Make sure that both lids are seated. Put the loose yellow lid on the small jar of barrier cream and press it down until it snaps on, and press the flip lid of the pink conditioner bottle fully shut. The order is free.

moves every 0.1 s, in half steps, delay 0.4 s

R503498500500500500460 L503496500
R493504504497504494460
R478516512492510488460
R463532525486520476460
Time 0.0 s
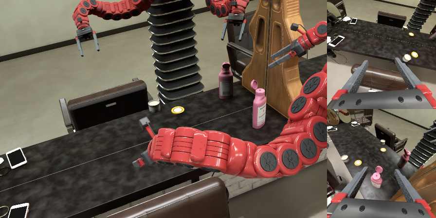C533 R596664575425560529536500593080e667651519 L468665440466566567580483557080e539634389

R453548538482528467460
R455560551477534460466 L501498499
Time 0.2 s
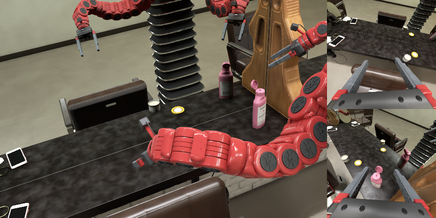C533 R596665575426561529536500593062e667650520 L468664440466566567580483557080e539634390

R465564561477536457500
R479556557482532461500
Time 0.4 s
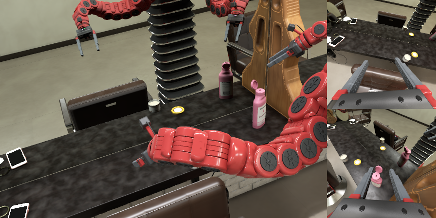C533 R593667577430565529540502592034e663648521 L468664440466566567580483557080e539634390

R490542548486526468500
R498526531492518479500
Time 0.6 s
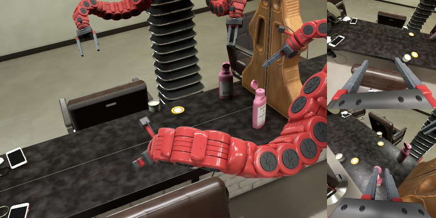C533 R589672581441575530548503587005e655644525 L468664440466566567580483557080e539634390

R501514517
L504496498
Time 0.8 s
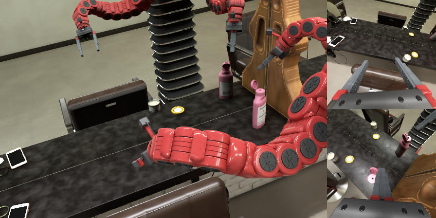C533 R586678587453583529557503582000e646638529 L468665440466566567580483557080e539634390

hold
hold
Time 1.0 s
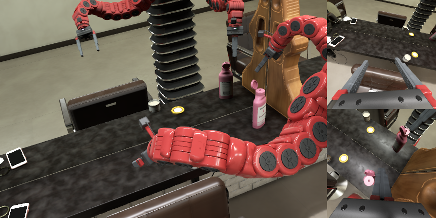C533 R585681590461588529562501579000e640633531 L468665440466566567580483557080e539634390

hold
hold
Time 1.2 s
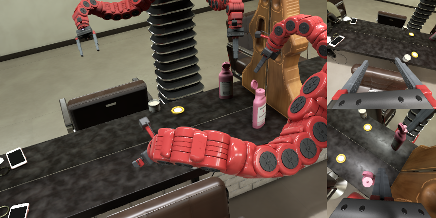C533 R585682591463588529563501578000e639633532 L468665440466566567580483557080e539634389

hold
hold
R504496498
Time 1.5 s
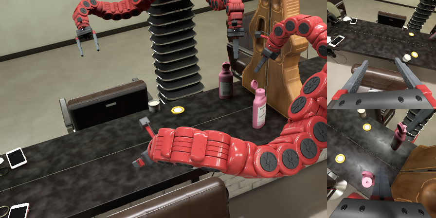C533 R585682591463588530563500578000e639633532 L468665440466566567580483557080e539634389

R506496497
hold
R504496498
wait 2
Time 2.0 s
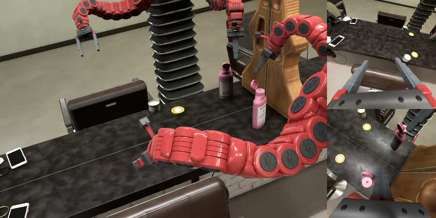C533 R585682591463588530563500578000e639633531 L468665440466566567580483557080e539634389

hold
R490512496
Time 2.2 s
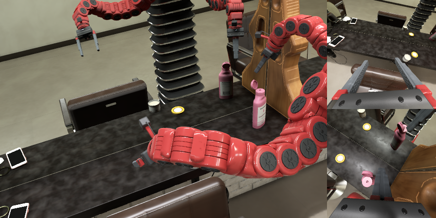C533 R586682591463588530563500578000e639633531 L468665440466566567580483557080e539634389

R476528494
R463544490
R457550487
R453548489
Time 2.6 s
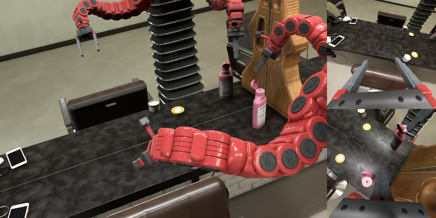C533 R585682591463588530563500578000e639633531 L468664440466566567580483557080e539634389

R456550486501502499500
R459542489
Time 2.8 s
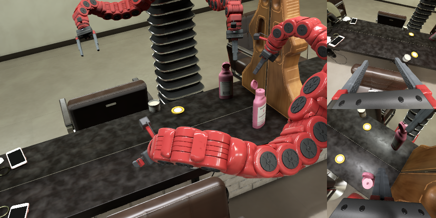C533 R582686590464588529563500578000e637633531 L468664440466566567580483557080e539634389

R470534488
R490512485
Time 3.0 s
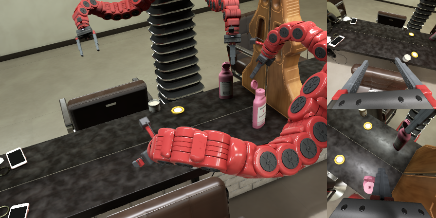C533 R578691590464589529563500578000e634634530 L468665440466566567580483557080e539634389

R509484481
R525468476
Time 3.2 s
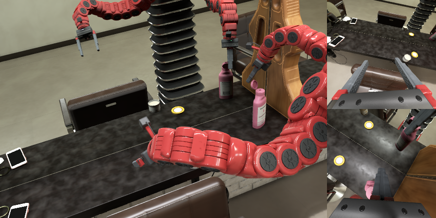C533 R574695589464589530564500577000e630633530 L468665440466566567580483557080e539634389

R532466472
R530462473
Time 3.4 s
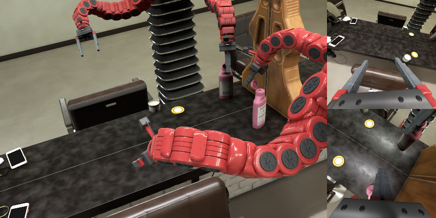C533 R572698588465589529564500577000e629633529 L468665440466566567580483557080e539634389

R532466472
R533470471
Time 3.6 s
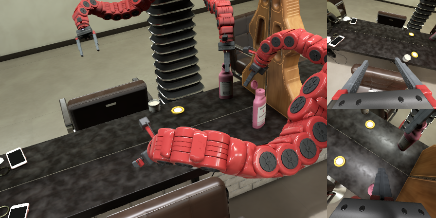C533 R574695586464588530564499577000e631636527 L468665440466566567580483557080e539634389

R536480468
R537494466
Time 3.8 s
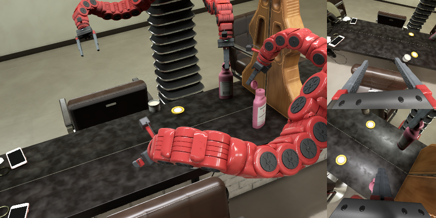C533 R576692583464588531564499577000e633638525 L468664440466566567580483557080e539634389

R536506468
R533522471
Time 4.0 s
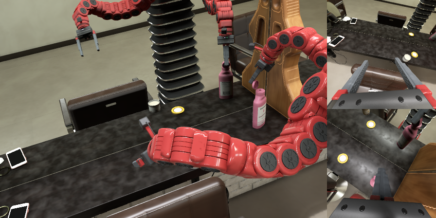C533 R579689581464588531564499577000e635639523 L468665440466566567580483557080e539634389

R529534475
R519536482
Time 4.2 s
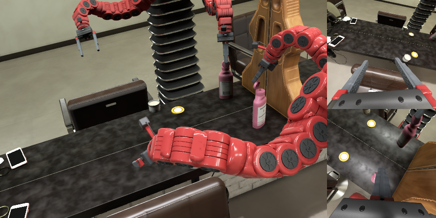C533 R582688578464588531564499577000e638642521 L468665440466566567580483557080e539634390

R511532491
R505520494
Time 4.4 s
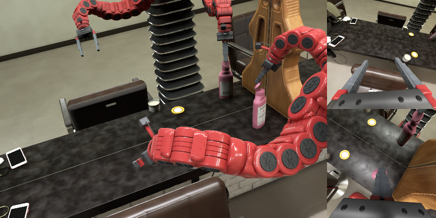C533 R584690576464588531564499577000e640644519 L468665440466566567580483557080e539634389

hold
hold
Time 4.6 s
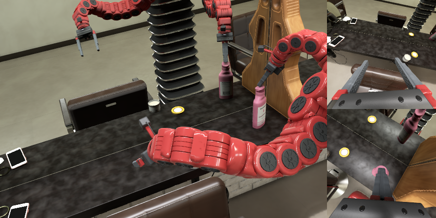C533 R586693574464588530564499577000e642647517 L468664440466566567580483557080e539634390

R504514498
hold
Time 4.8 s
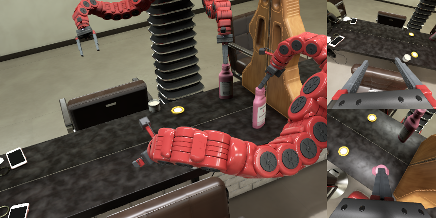C533 R586694574464588531564499577000e642648517 L468664440466566567580483557080e539634390

hold
hold
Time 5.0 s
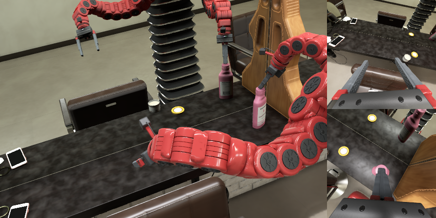C533 R586694574464588531564499577000e642648517 L468664440466566567580483557080e539634390

hold
Re490504493
Re484504488
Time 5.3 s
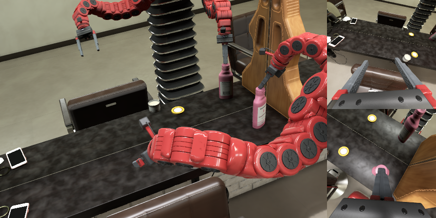C533 R586694574464588531564499577000e642648517 L468664440466566567580483557080e539634390

Re480502484
Re480500484
Re480496484
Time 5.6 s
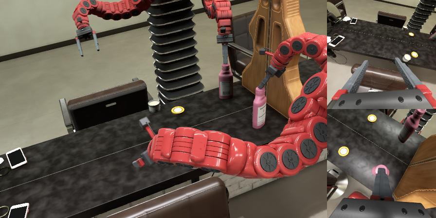C533 R586694574464588531564499577000e642648517 L468664440466566567580483557080e539634390

Re480494484
Re481492485
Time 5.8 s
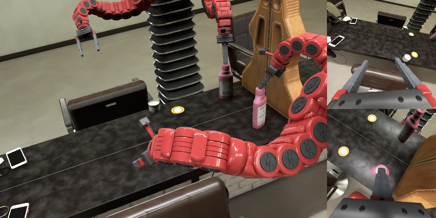C533 R586694574463588531564499577000e641648515 L468664440466566567580483557080e539634390

Re483490486
Re485486486
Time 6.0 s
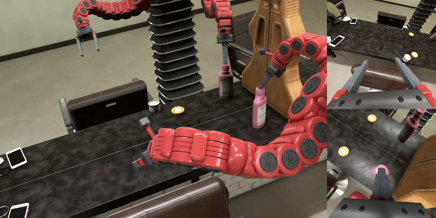C533 R586694574463588531564499577000e639648514 L468664440466566567580483557080e539634390

Re488484489
Re493480490
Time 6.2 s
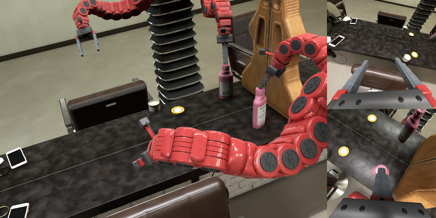C533 R586694574464588531564499577000e637647513 L468664440466566567580483557080e539634390

hold
R504498498 L510504515
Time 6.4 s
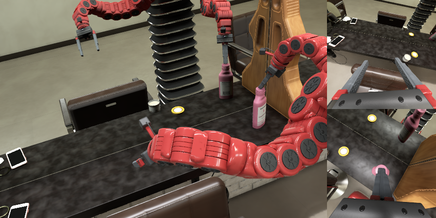C533 R586694574464588531564499577000e636645512 L468664440466566567580483557080e539634390

R504474498499500499500e493472496 L521510536496502499500e506508503
R509448484500498500500 L536522567493504499500
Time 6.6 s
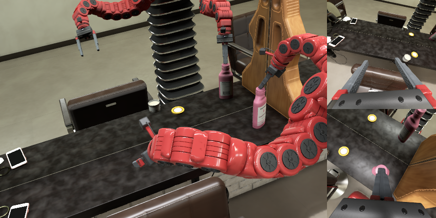C533 R586694574464588531564499577000e635644510 L468664440466566567580483557080e539634390

R525426461500494500500 L550532590489506498500
R543432428499490499500e479470434 L560542605487506499500
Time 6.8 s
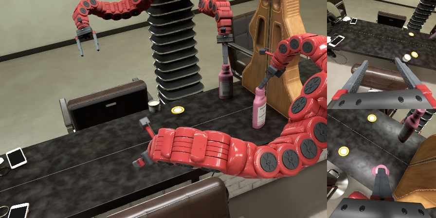C533 R587694574464588531564499577000e635642510 L468664440466566567580483557080e539634390

R558440409498488496500e480470419 L564540614487506499500e519514550
R564456399496486496500e481468414 L568542618487508499500
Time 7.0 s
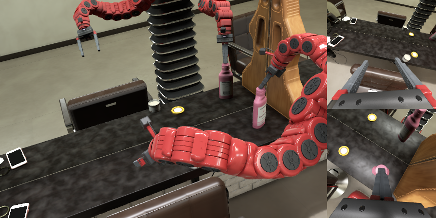C533 R587692574464588531564499577000e634640509 L470665444466567567580483557080e540635391

R566464397494486495500e483466419 L567540619486508498500
R558472409494488495500e486470435 L567540622486508498500
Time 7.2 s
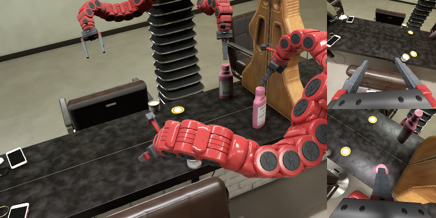C533 R589685570463588530562499578000e632637503 L474669452468569565581485557080e542638395

R545478425494490495500e488472448 L565540621486506498500
R531486449496492496500e492478468 L559536607489506498500
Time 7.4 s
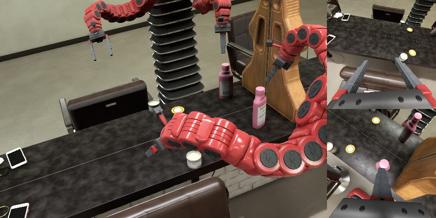C533 R594681562462588529559499580000e630635495 L480673462469572562582487556080e544639399

R517492472e494484486 L548528583491504497500
R508496488 L536522561493504499500e502522554
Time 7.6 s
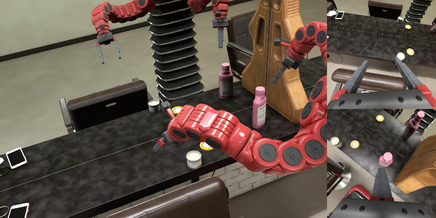C533 R599677554462588527556499583000e629632488 L485676472471575560583489554080e544639405

L530516550494504500500e505542562
R504496498500500497500 L529514551494504500500e510550572
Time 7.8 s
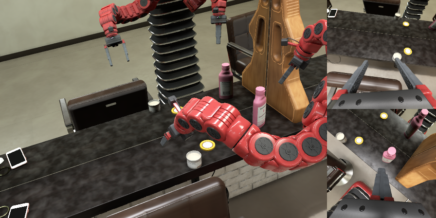C533 R603676548462589525554500584000e629630484 L490680482472577557584491553080e545640412

L538520568493504499500e516552594
R503498500 L549528592490504499500e526548619
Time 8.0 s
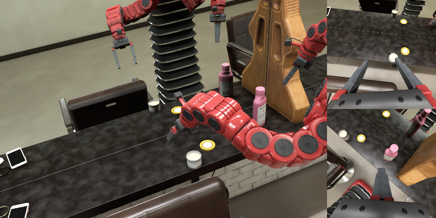C533 R604675546462589523553500585000e628629484 L494683489474579555585492553080e545641416

L561536611487506499500e535542636
L565540618486506498500e538532642
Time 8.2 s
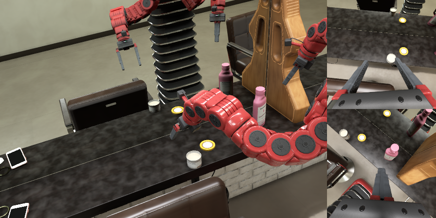C533 R604675546462590523552500585000e628629484 L497685493474580554585493552080e546646422

L567540619486506498500e540520639
R503498497 L566540616486506498500e546514636
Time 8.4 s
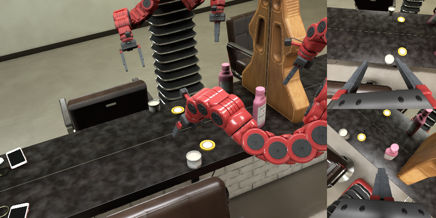C533 R604675546463590523553500585000e628629484 L500686499475581553586494551080e547650431

L565538615484506499500e553506637
L563538611486506501500e561504634
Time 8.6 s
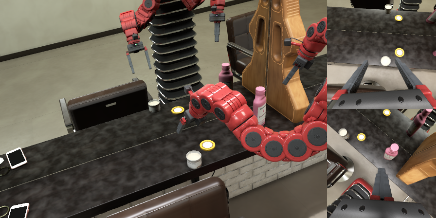C533 R604675546463590523553500585000e628629484 L505690509476583550587495549080e551653443

L554532594489504500500e555498617
L542522572492504500500e546494589
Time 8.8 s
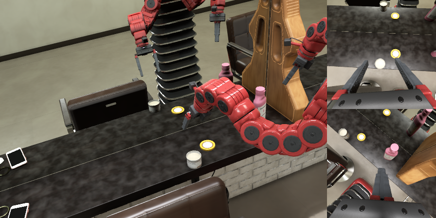C533 R604675546463590523553500585000e628629484 L510694519478586547588496548080e554655454

L527512541
L512502519
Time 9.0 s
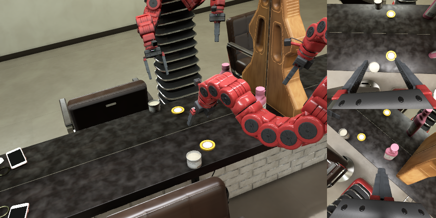C533 R604675546463590523553500585000e628629483 L515697529480588543588497547080e559655466

hold
L503496500
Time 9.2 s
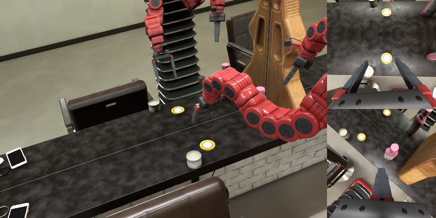C533 R604675546463590523553500585000e628629483 L520700537480589541589499545080e563655474

hold
hold
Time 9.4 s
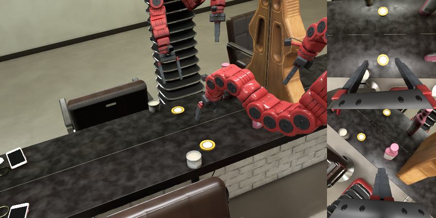C533 R604675546463590523553500585000e628629483 L522702541481590539589499545080e565654477

hold
hold
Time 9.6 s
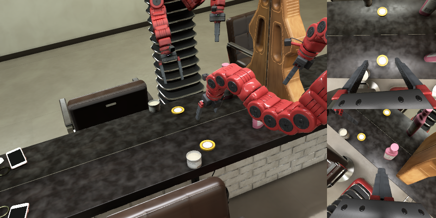C533 R604675546463590523553500585000e628629483 L522702541481590539589500545080e565654477

L501494499
hold
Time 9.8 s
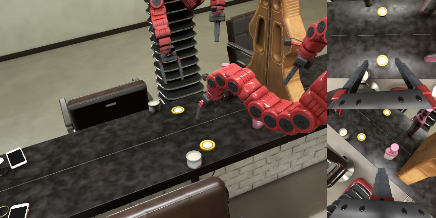C533 R604675546463590523553500585000e628629483 L522702541481590540589500545080e565654477

hold
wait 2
R501504499e502508504 L503502500e499504504
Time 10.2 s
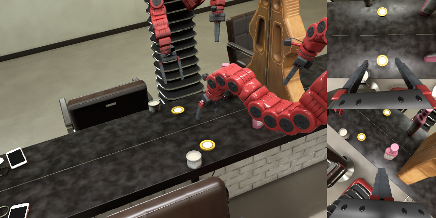C533 R604675546463590523553500585000e628629484 L522701541481590540589500545080e565654477

R501516499e502520504 L503516500e499516504
R503534500e503534503 L503532500e499532504
R503548500e501548501 L501548499e500546503
R501556499e503554500 L501556499e500554503
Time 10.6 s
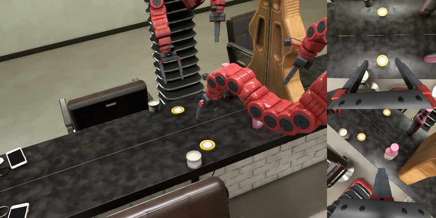C533 R604675546463590523553500585000e628629484 L522701541481590540589500545080e565654477

R501556499e503556500 L501558499e500554503
R501550499e501552501 L501550499e499550501
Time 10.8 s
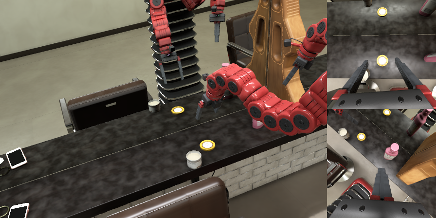C533 R604677546463590523553500585000e628632484 L522703541481590540589500545080e565656477

R503548497e501550501 L501546499e497548503
R503546497e500550503 L503546497e497548503
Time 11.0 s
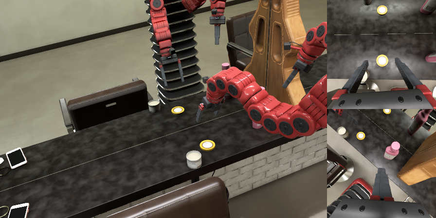C533 R604682546463590523553500585000e628636483 L522707541481590540589500545080e566661477

R503544497e500548503 L503544497e499548504
R501544499e500548503 L501546499e499548504
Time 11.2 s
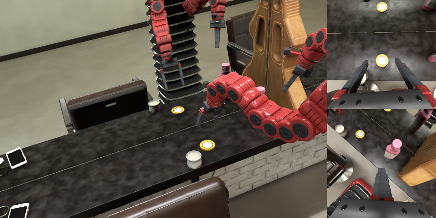C533 R604687546463590523553500585000e628641483 L522713541481590540589500545080e566665477

R501546499e500548503 L501546499e497548503
R501546499e500548503 L501546499e497548503
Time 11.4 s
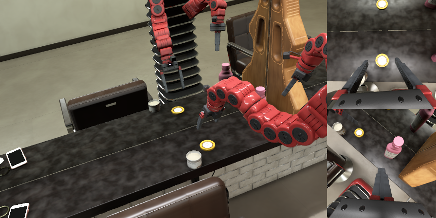C533 R604691546463590523553500585000e628645483 L522717541480590540589500545080e566670477

R503544500e502548504 L501544499e497548503
R503536500e497544506 L503536500e497544506
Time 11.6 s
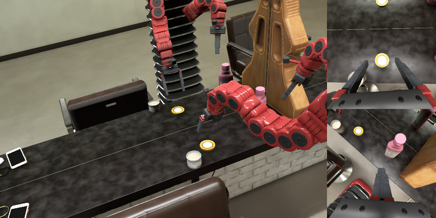C533 R604695546463590523553500585000e628649483 L522721541481590540589500545080e566674477

R503524500e497532506 L501522499e496532504
R501510499e497518506
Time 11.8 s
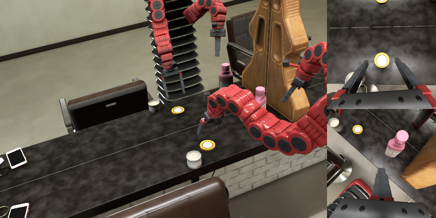C533 R604699546463590523553500585000e628653483 L522725541481590540589500545080e566678477

hold
hold
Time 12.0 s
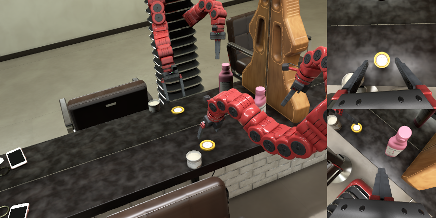C533 R604703546463590523553500585000e628657483 L522729541481590540589500545080e566682477

hold
L497522506499500501500e505504513
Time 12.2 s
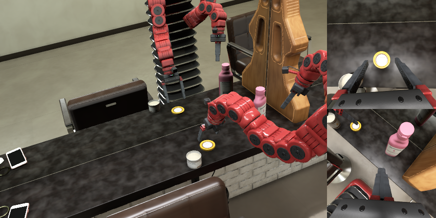C533 R604705546463590523552500585000e628659484 L522731541481590540589500545080e565684477

L493542513e506510517
L492556514
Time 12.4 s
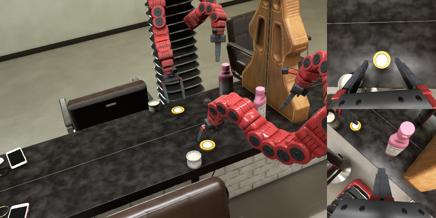C533 R604705546463590523552500585000e628659484 L522731541480590540589500545080e565684477

L496552510
L499546507
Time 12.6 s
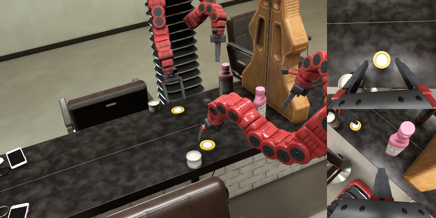C533 R604705546463590523553500585000e628659484 L522732541480590540589500545080e566684477

L501542501500500500500
L501528499
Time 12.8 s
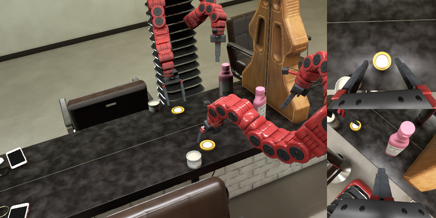C533 R604705546463590523553500585000e628659484 L521737543480590539589500545080e566685479

hold
hold
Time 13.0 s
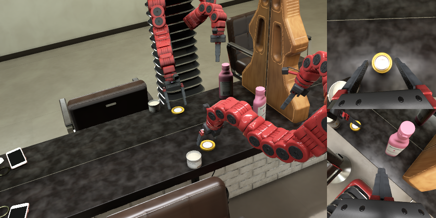C533 R604705546463590523553500585000e628659484 L521741544480590539589500545080e566686479

hold
L501498499500500500460
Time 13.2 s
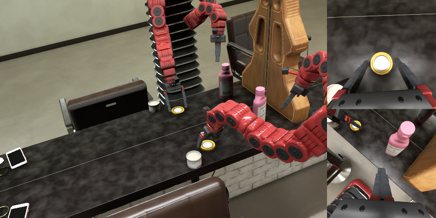C533 R604705546463590523553500585000e628659484 L521744544480590539589500545080e566687479

L501498499500500500460
L501498499500500500460
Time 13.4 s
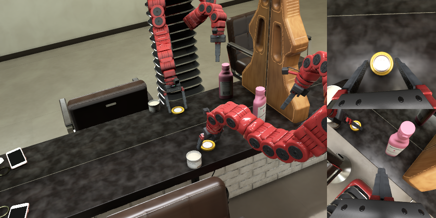C533 R604705546463590523553500585000e628659484 L521745544480590539589500545080e566688479

L501498499500500500490
L501498499500500500490
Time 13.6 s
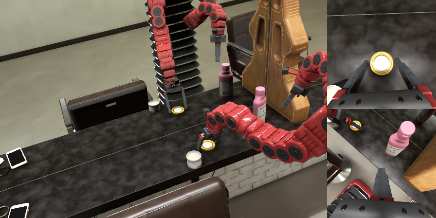C533 R604705546463590523553500585000e628659484 L521745544480590539589500545079e566688479

L503498500500500500490
hold
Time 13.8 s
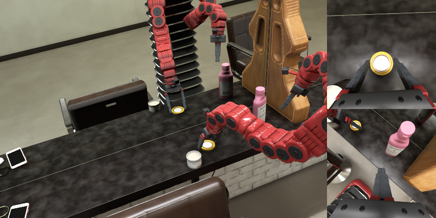C533 R604705546463590523553500585000e628659484 L521745544480590539589500545071e566688479

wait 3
L501472499
L500444497
L498408496
L496390496500498500500e497452521
L494396492500486500500e508452532
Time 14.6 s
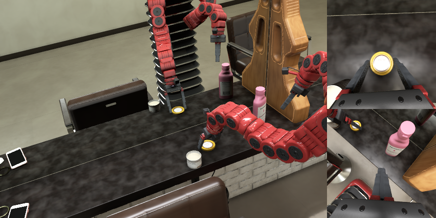C533 R604705546463590523553500585000e628659484 L521745544480590539589500545071e566688479

L493414490500474500500e517458535
L493442490500470500500e521470530
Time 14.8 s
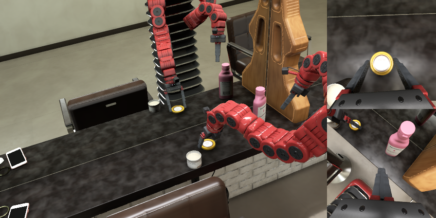C533 R604705546463590523553500585000e628659484 L521740544480590539589500545071e566686479

L493464490499472499500e516478523
L496478496500482500500e511486518
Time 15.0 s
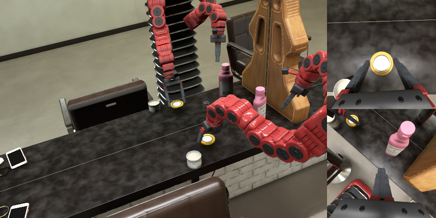C533 R604705546463590523552500585000e628659484 L521731543480590539589500545071e567682481

L498488496e508492512
hold
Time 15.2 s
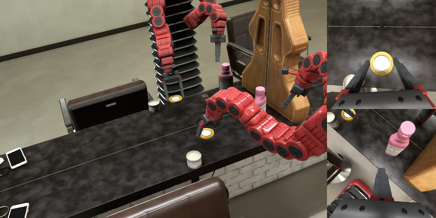C533 R604705546463590523553500585000e628659484 L520724542477590538585500552071e569679484

hold
L501496499
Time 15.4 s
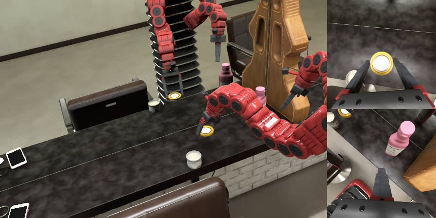C533 R604705546463590523553500585000e628659484 L519722542474590535581500559071e570677485

hold
hold
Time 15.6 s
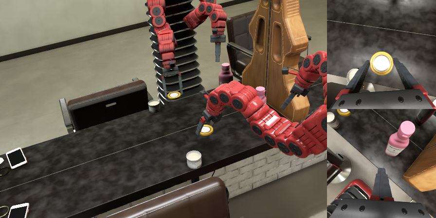C533 R604705546463590523553500585000e628659484 L519721541473590535580500561071e571677486

hold
hold
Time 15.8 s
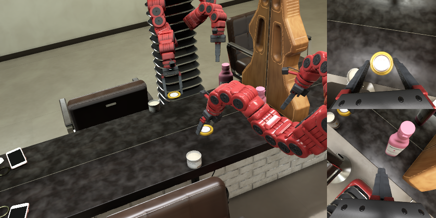C533 R604705546463590523553500585000e628659484 L519721541473590535580500561071e571677486

L489502479
L479506458e495504485
L465512438e495506476
L459516426e495502476
L455516422e489502474
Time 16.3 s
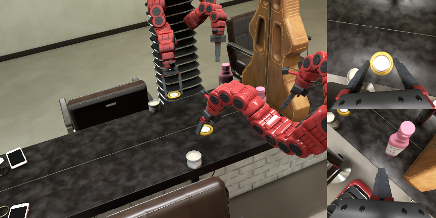C533 R604705546463590523553500585000e628659484 L519721541473590535580500561071e570677485

L456516421e488498475
L458516422e488496475
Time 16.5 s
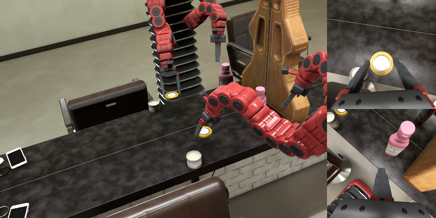C533 R604705546463590523552500585000e628659484 L516722536473590535580500561071e570678483

L461518428e485500475
L470522444
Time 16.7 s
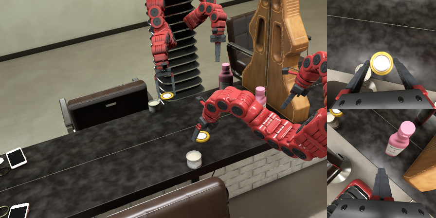C533 R604705546463590523553500585000e628659484 L512724530473590535580500561071e570678481

L480526462
L492528482
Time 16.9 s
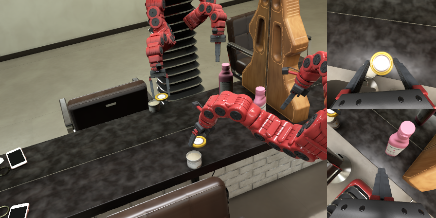C533 R604705546463590523553500585000e628659484 L508725523473590535580500560071e569678479

L500530492
L501528499
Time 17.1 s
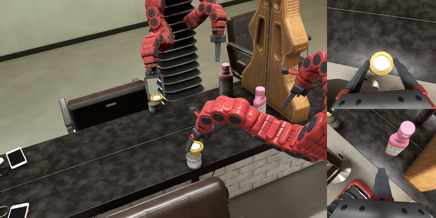C533 R604705546463590523553500585000e628659484 L505727518473590535580500561071e567678476

L501524499
L501522499
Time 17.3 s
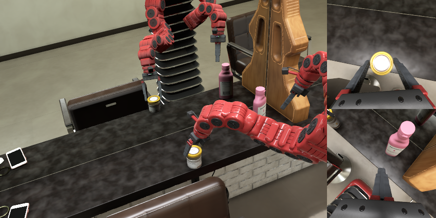C533 R604705546463590523553500585000e628659484 L503730516474590535580500561071e567680475

L503530497
L503532497
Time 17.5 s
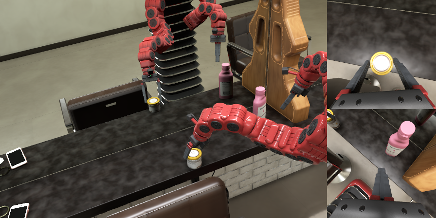C533 R604705546463590523553500585000e628659484 L503733516474590535580500561071e567681474

L503530497494500500500
hold
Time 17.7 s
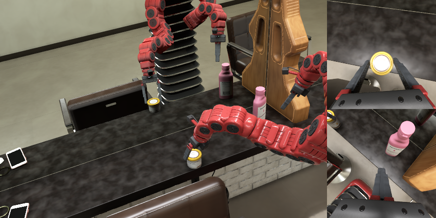C533 R604705546463590523553500585000e628659484 L503733516473589536580499561071e567681474

L503518497
L503510497
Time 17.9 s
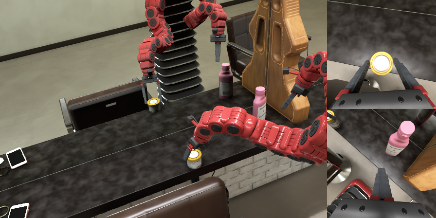C533 R604705546463590523553500585000e628659484 L503734516473589536579500561071e567682473

L503502497
L503492497
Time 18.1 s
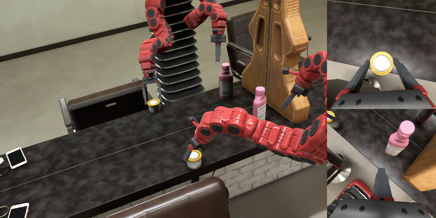C533 R604705546463590523553500585000e628659484 L503734516472589535579501561071e567682474

L503484497
L504482498
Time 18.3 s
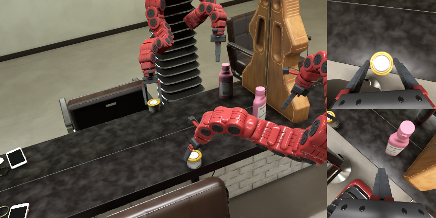C533 R604705546463590523553500585000e628659484 L503734516472589535579501561071e567682474

hold
hold
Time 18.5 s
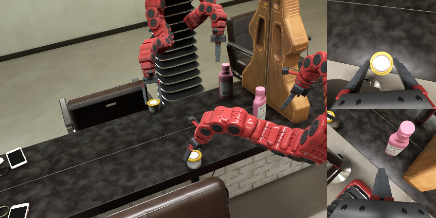C533 R604705546463590523553500585000e628660484 L503734516473590535580501561071e567682474

hold
hold
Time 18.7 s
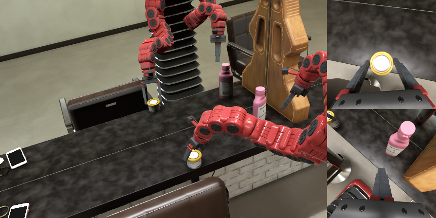C533 R603705546463590523552500585000e628659484 L503733515473590534579500561071e567681474

hold
L501496499
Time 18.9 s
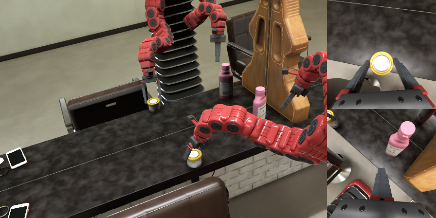C533 R604705546463590523552500585000e628659484 L504733515473590534579500561071e567681474

hold
hold
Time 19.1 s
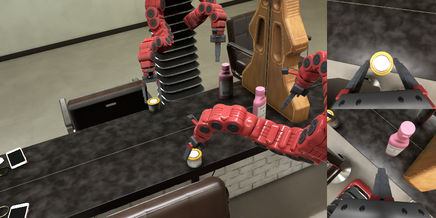C533 R604705546463590523553500585000e628659484 L503733516473590534579500561071e567681474

hold
hold
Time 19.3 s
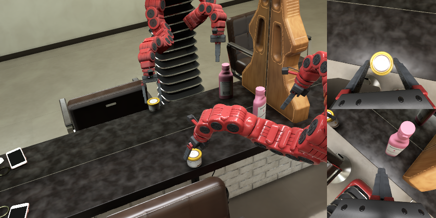C533 R604705546463590523553500585000e628659484 L503733516473590534580500561071e567681474

hold
hold
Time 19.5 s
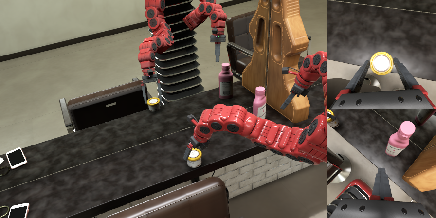C533 R604705546463590523553500585000e628659484 L503733515473590534580500561071e567681474

hold
hold
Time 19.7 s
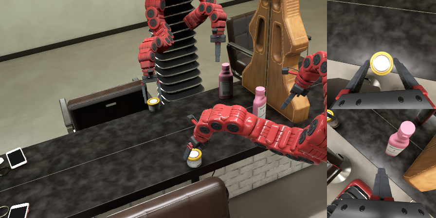C533 R604705546463590523553500585000e628659484 L503733515473590534579500561071e567681474

hold
L501504499
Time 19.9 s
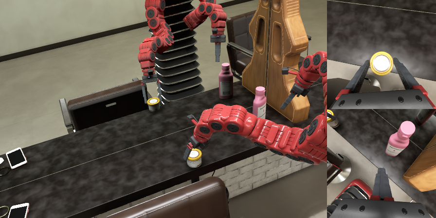C533 R604705546463590523553500585000e628659484 L503733515473590534579500561071e567681474

L501510499
hold
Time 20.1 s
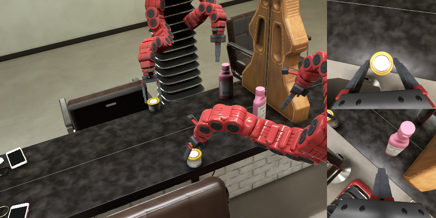C533 R604705546463590523553500585000e628659484 L503733515473590534579500561071e567681474

R501498499500500500540 L503504500500500500510
R503498500500500500540
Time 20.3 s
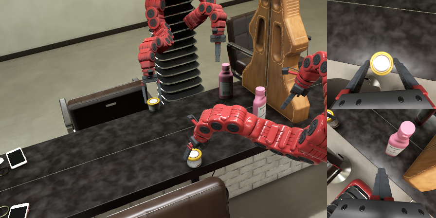C533 R604705546463590523553500585000e628659484 L503733515473590535580500561071e567681474

R503498500500500500540
R503498500499500501540
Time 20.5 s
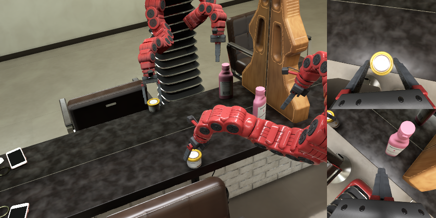C533 R604705546463590523553500585000e628659484 L503734515473590534580500561071e567682474

R501498499499500501540
R503496497500500500540
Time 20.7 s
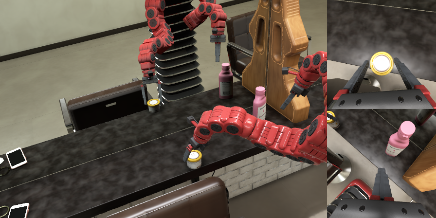C533 R604705546463590523553500585003e628659484 L503734516473590534580500561080e567682474

R503496497501500501534
hold
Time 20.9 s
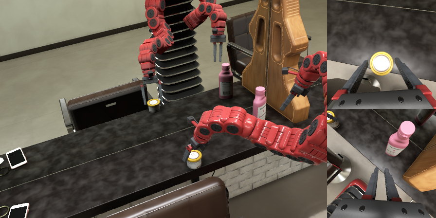C533 R604705546463590523553500585032e628659484 L503734516473590534579500561080e567682474

hold
R501498499500500500500
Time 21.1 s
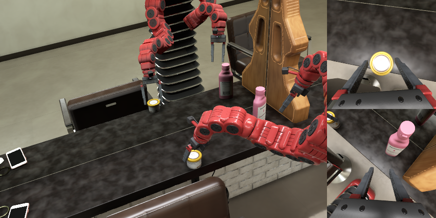C533 R604705546463590523553500585061e628659484 L503734516473590534579500561080e567682474

L501492499
L503476497
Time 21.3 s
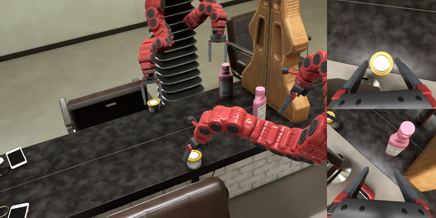C533 R604705546463590523553500585080e628659484 L503734516473590534579500561080e567682474

R503498500 L504454496
L508426491
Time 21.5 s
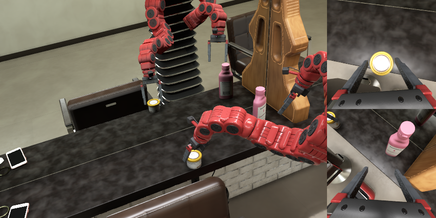C533 R604705546462590523553500585080e628659484 L503734516473590534580500561080e567682474

L511408488e505448524
L515400484e512434531
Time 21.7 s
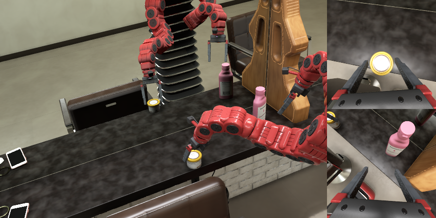C533 R604705546463590523553500585080e628659484 L503734515473590534579500561080e567681474

L515402481500500500500e514426535
L518418481e512432531
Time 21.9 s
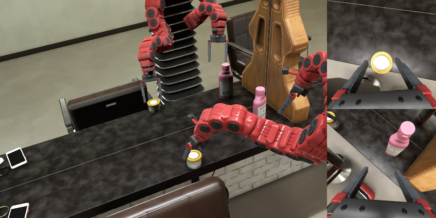C533 R604705546463590523553500585080e628659484 L504728515473590535579500561080e567679475

L512436484e508444524
L510460490e505464515
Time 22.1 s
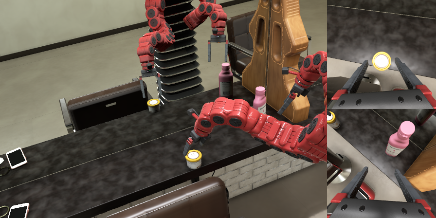C533 R604705546463590523553500585080e628659484 L505720514473590535579500561080e568674477

hold
hold
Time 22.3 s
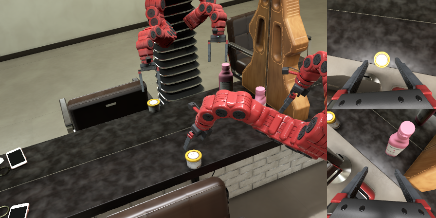C533 R604705546463590523553500585080e628659484 L506713512473590535579500561080e570669480

hold
hold
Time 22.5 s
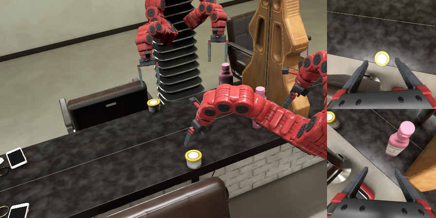C533 R604705546463590523553500585080e628659484 L507709511473590535579500561080e571665481

hold
hold
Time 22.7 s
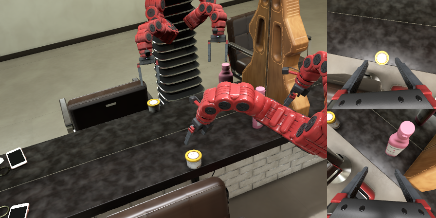C533 R604705546463590523553500585080e628659484 L507708511473590535580500561080e571664482

L501498499
hold
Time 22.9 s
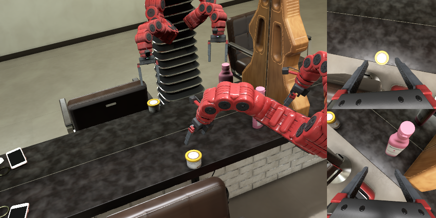C533 R604705546463590523553500585080e628659484 L507708511473590535580500561080e571664482

L503498497
hold
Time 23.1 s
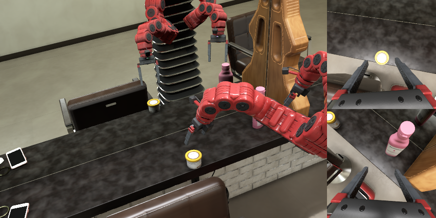C533 R604705546463590523553500585080e628659484 L507708511473590535580500561080e571664482

hold
hold
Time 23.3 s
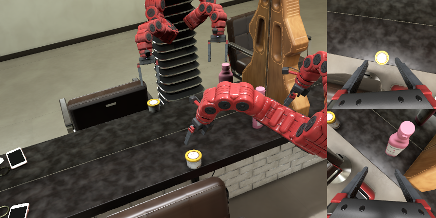C533 R604705546463590523553500585080e628659484 L507708511473590535580500561080e571664482

hold
hold
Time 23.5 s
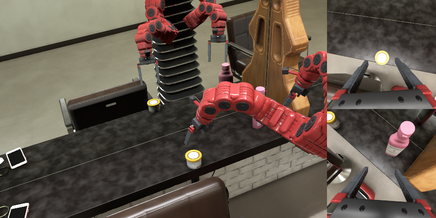C533 R604705546463590523553500585080e628659484 L507708511473590535580500561080e571664482

hold
hold
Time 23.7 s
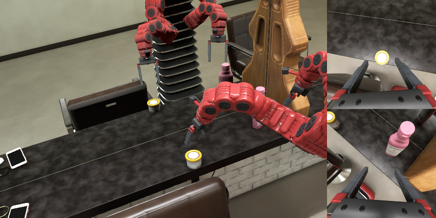C533 R604705546463590523553500585080e628659484 L507708511473590535580500561080e571664482

hold
hold
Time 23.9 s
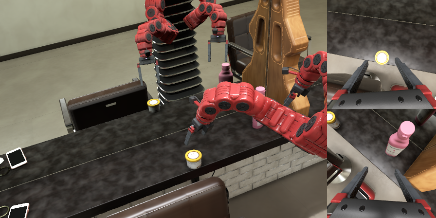C533 R604705546463590523553500585080e628659484 L507708511473590535580500561080e571664482

hold
hold
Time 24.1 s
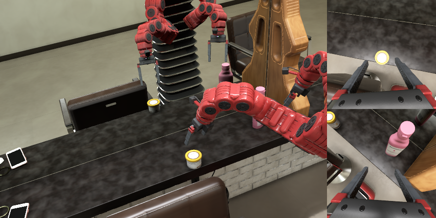C533 R604705546463590523553500585080e628659484 L507708511473590535580500561080e571664482

hold
hold
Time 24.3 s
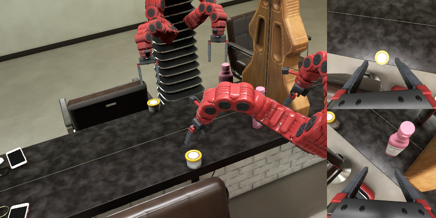C533 R604705546463590523553500585080e628659484 L507708511473590535580500561080e571664482

hold
hold
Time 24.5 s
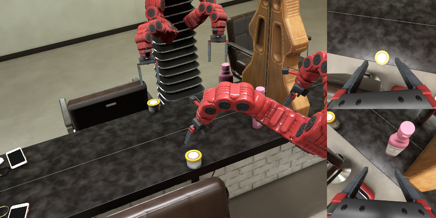C533 R604705546463590523553500585080e628659484 L507708511473590535580500561080e571664482

hold
hold
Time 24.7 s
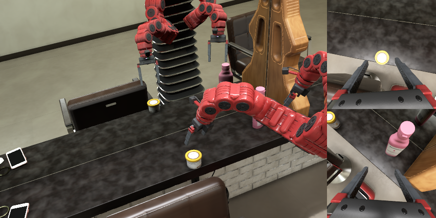C533 R604705546463590523553500585080e628659484 L507708511473590535580500561080e571664482

hold
hold
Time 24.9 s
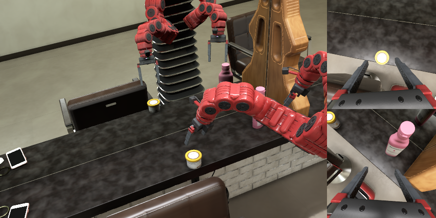C533 R604705546463590523553500585080e628659484 L507708511473590535580500561080e571664482

done
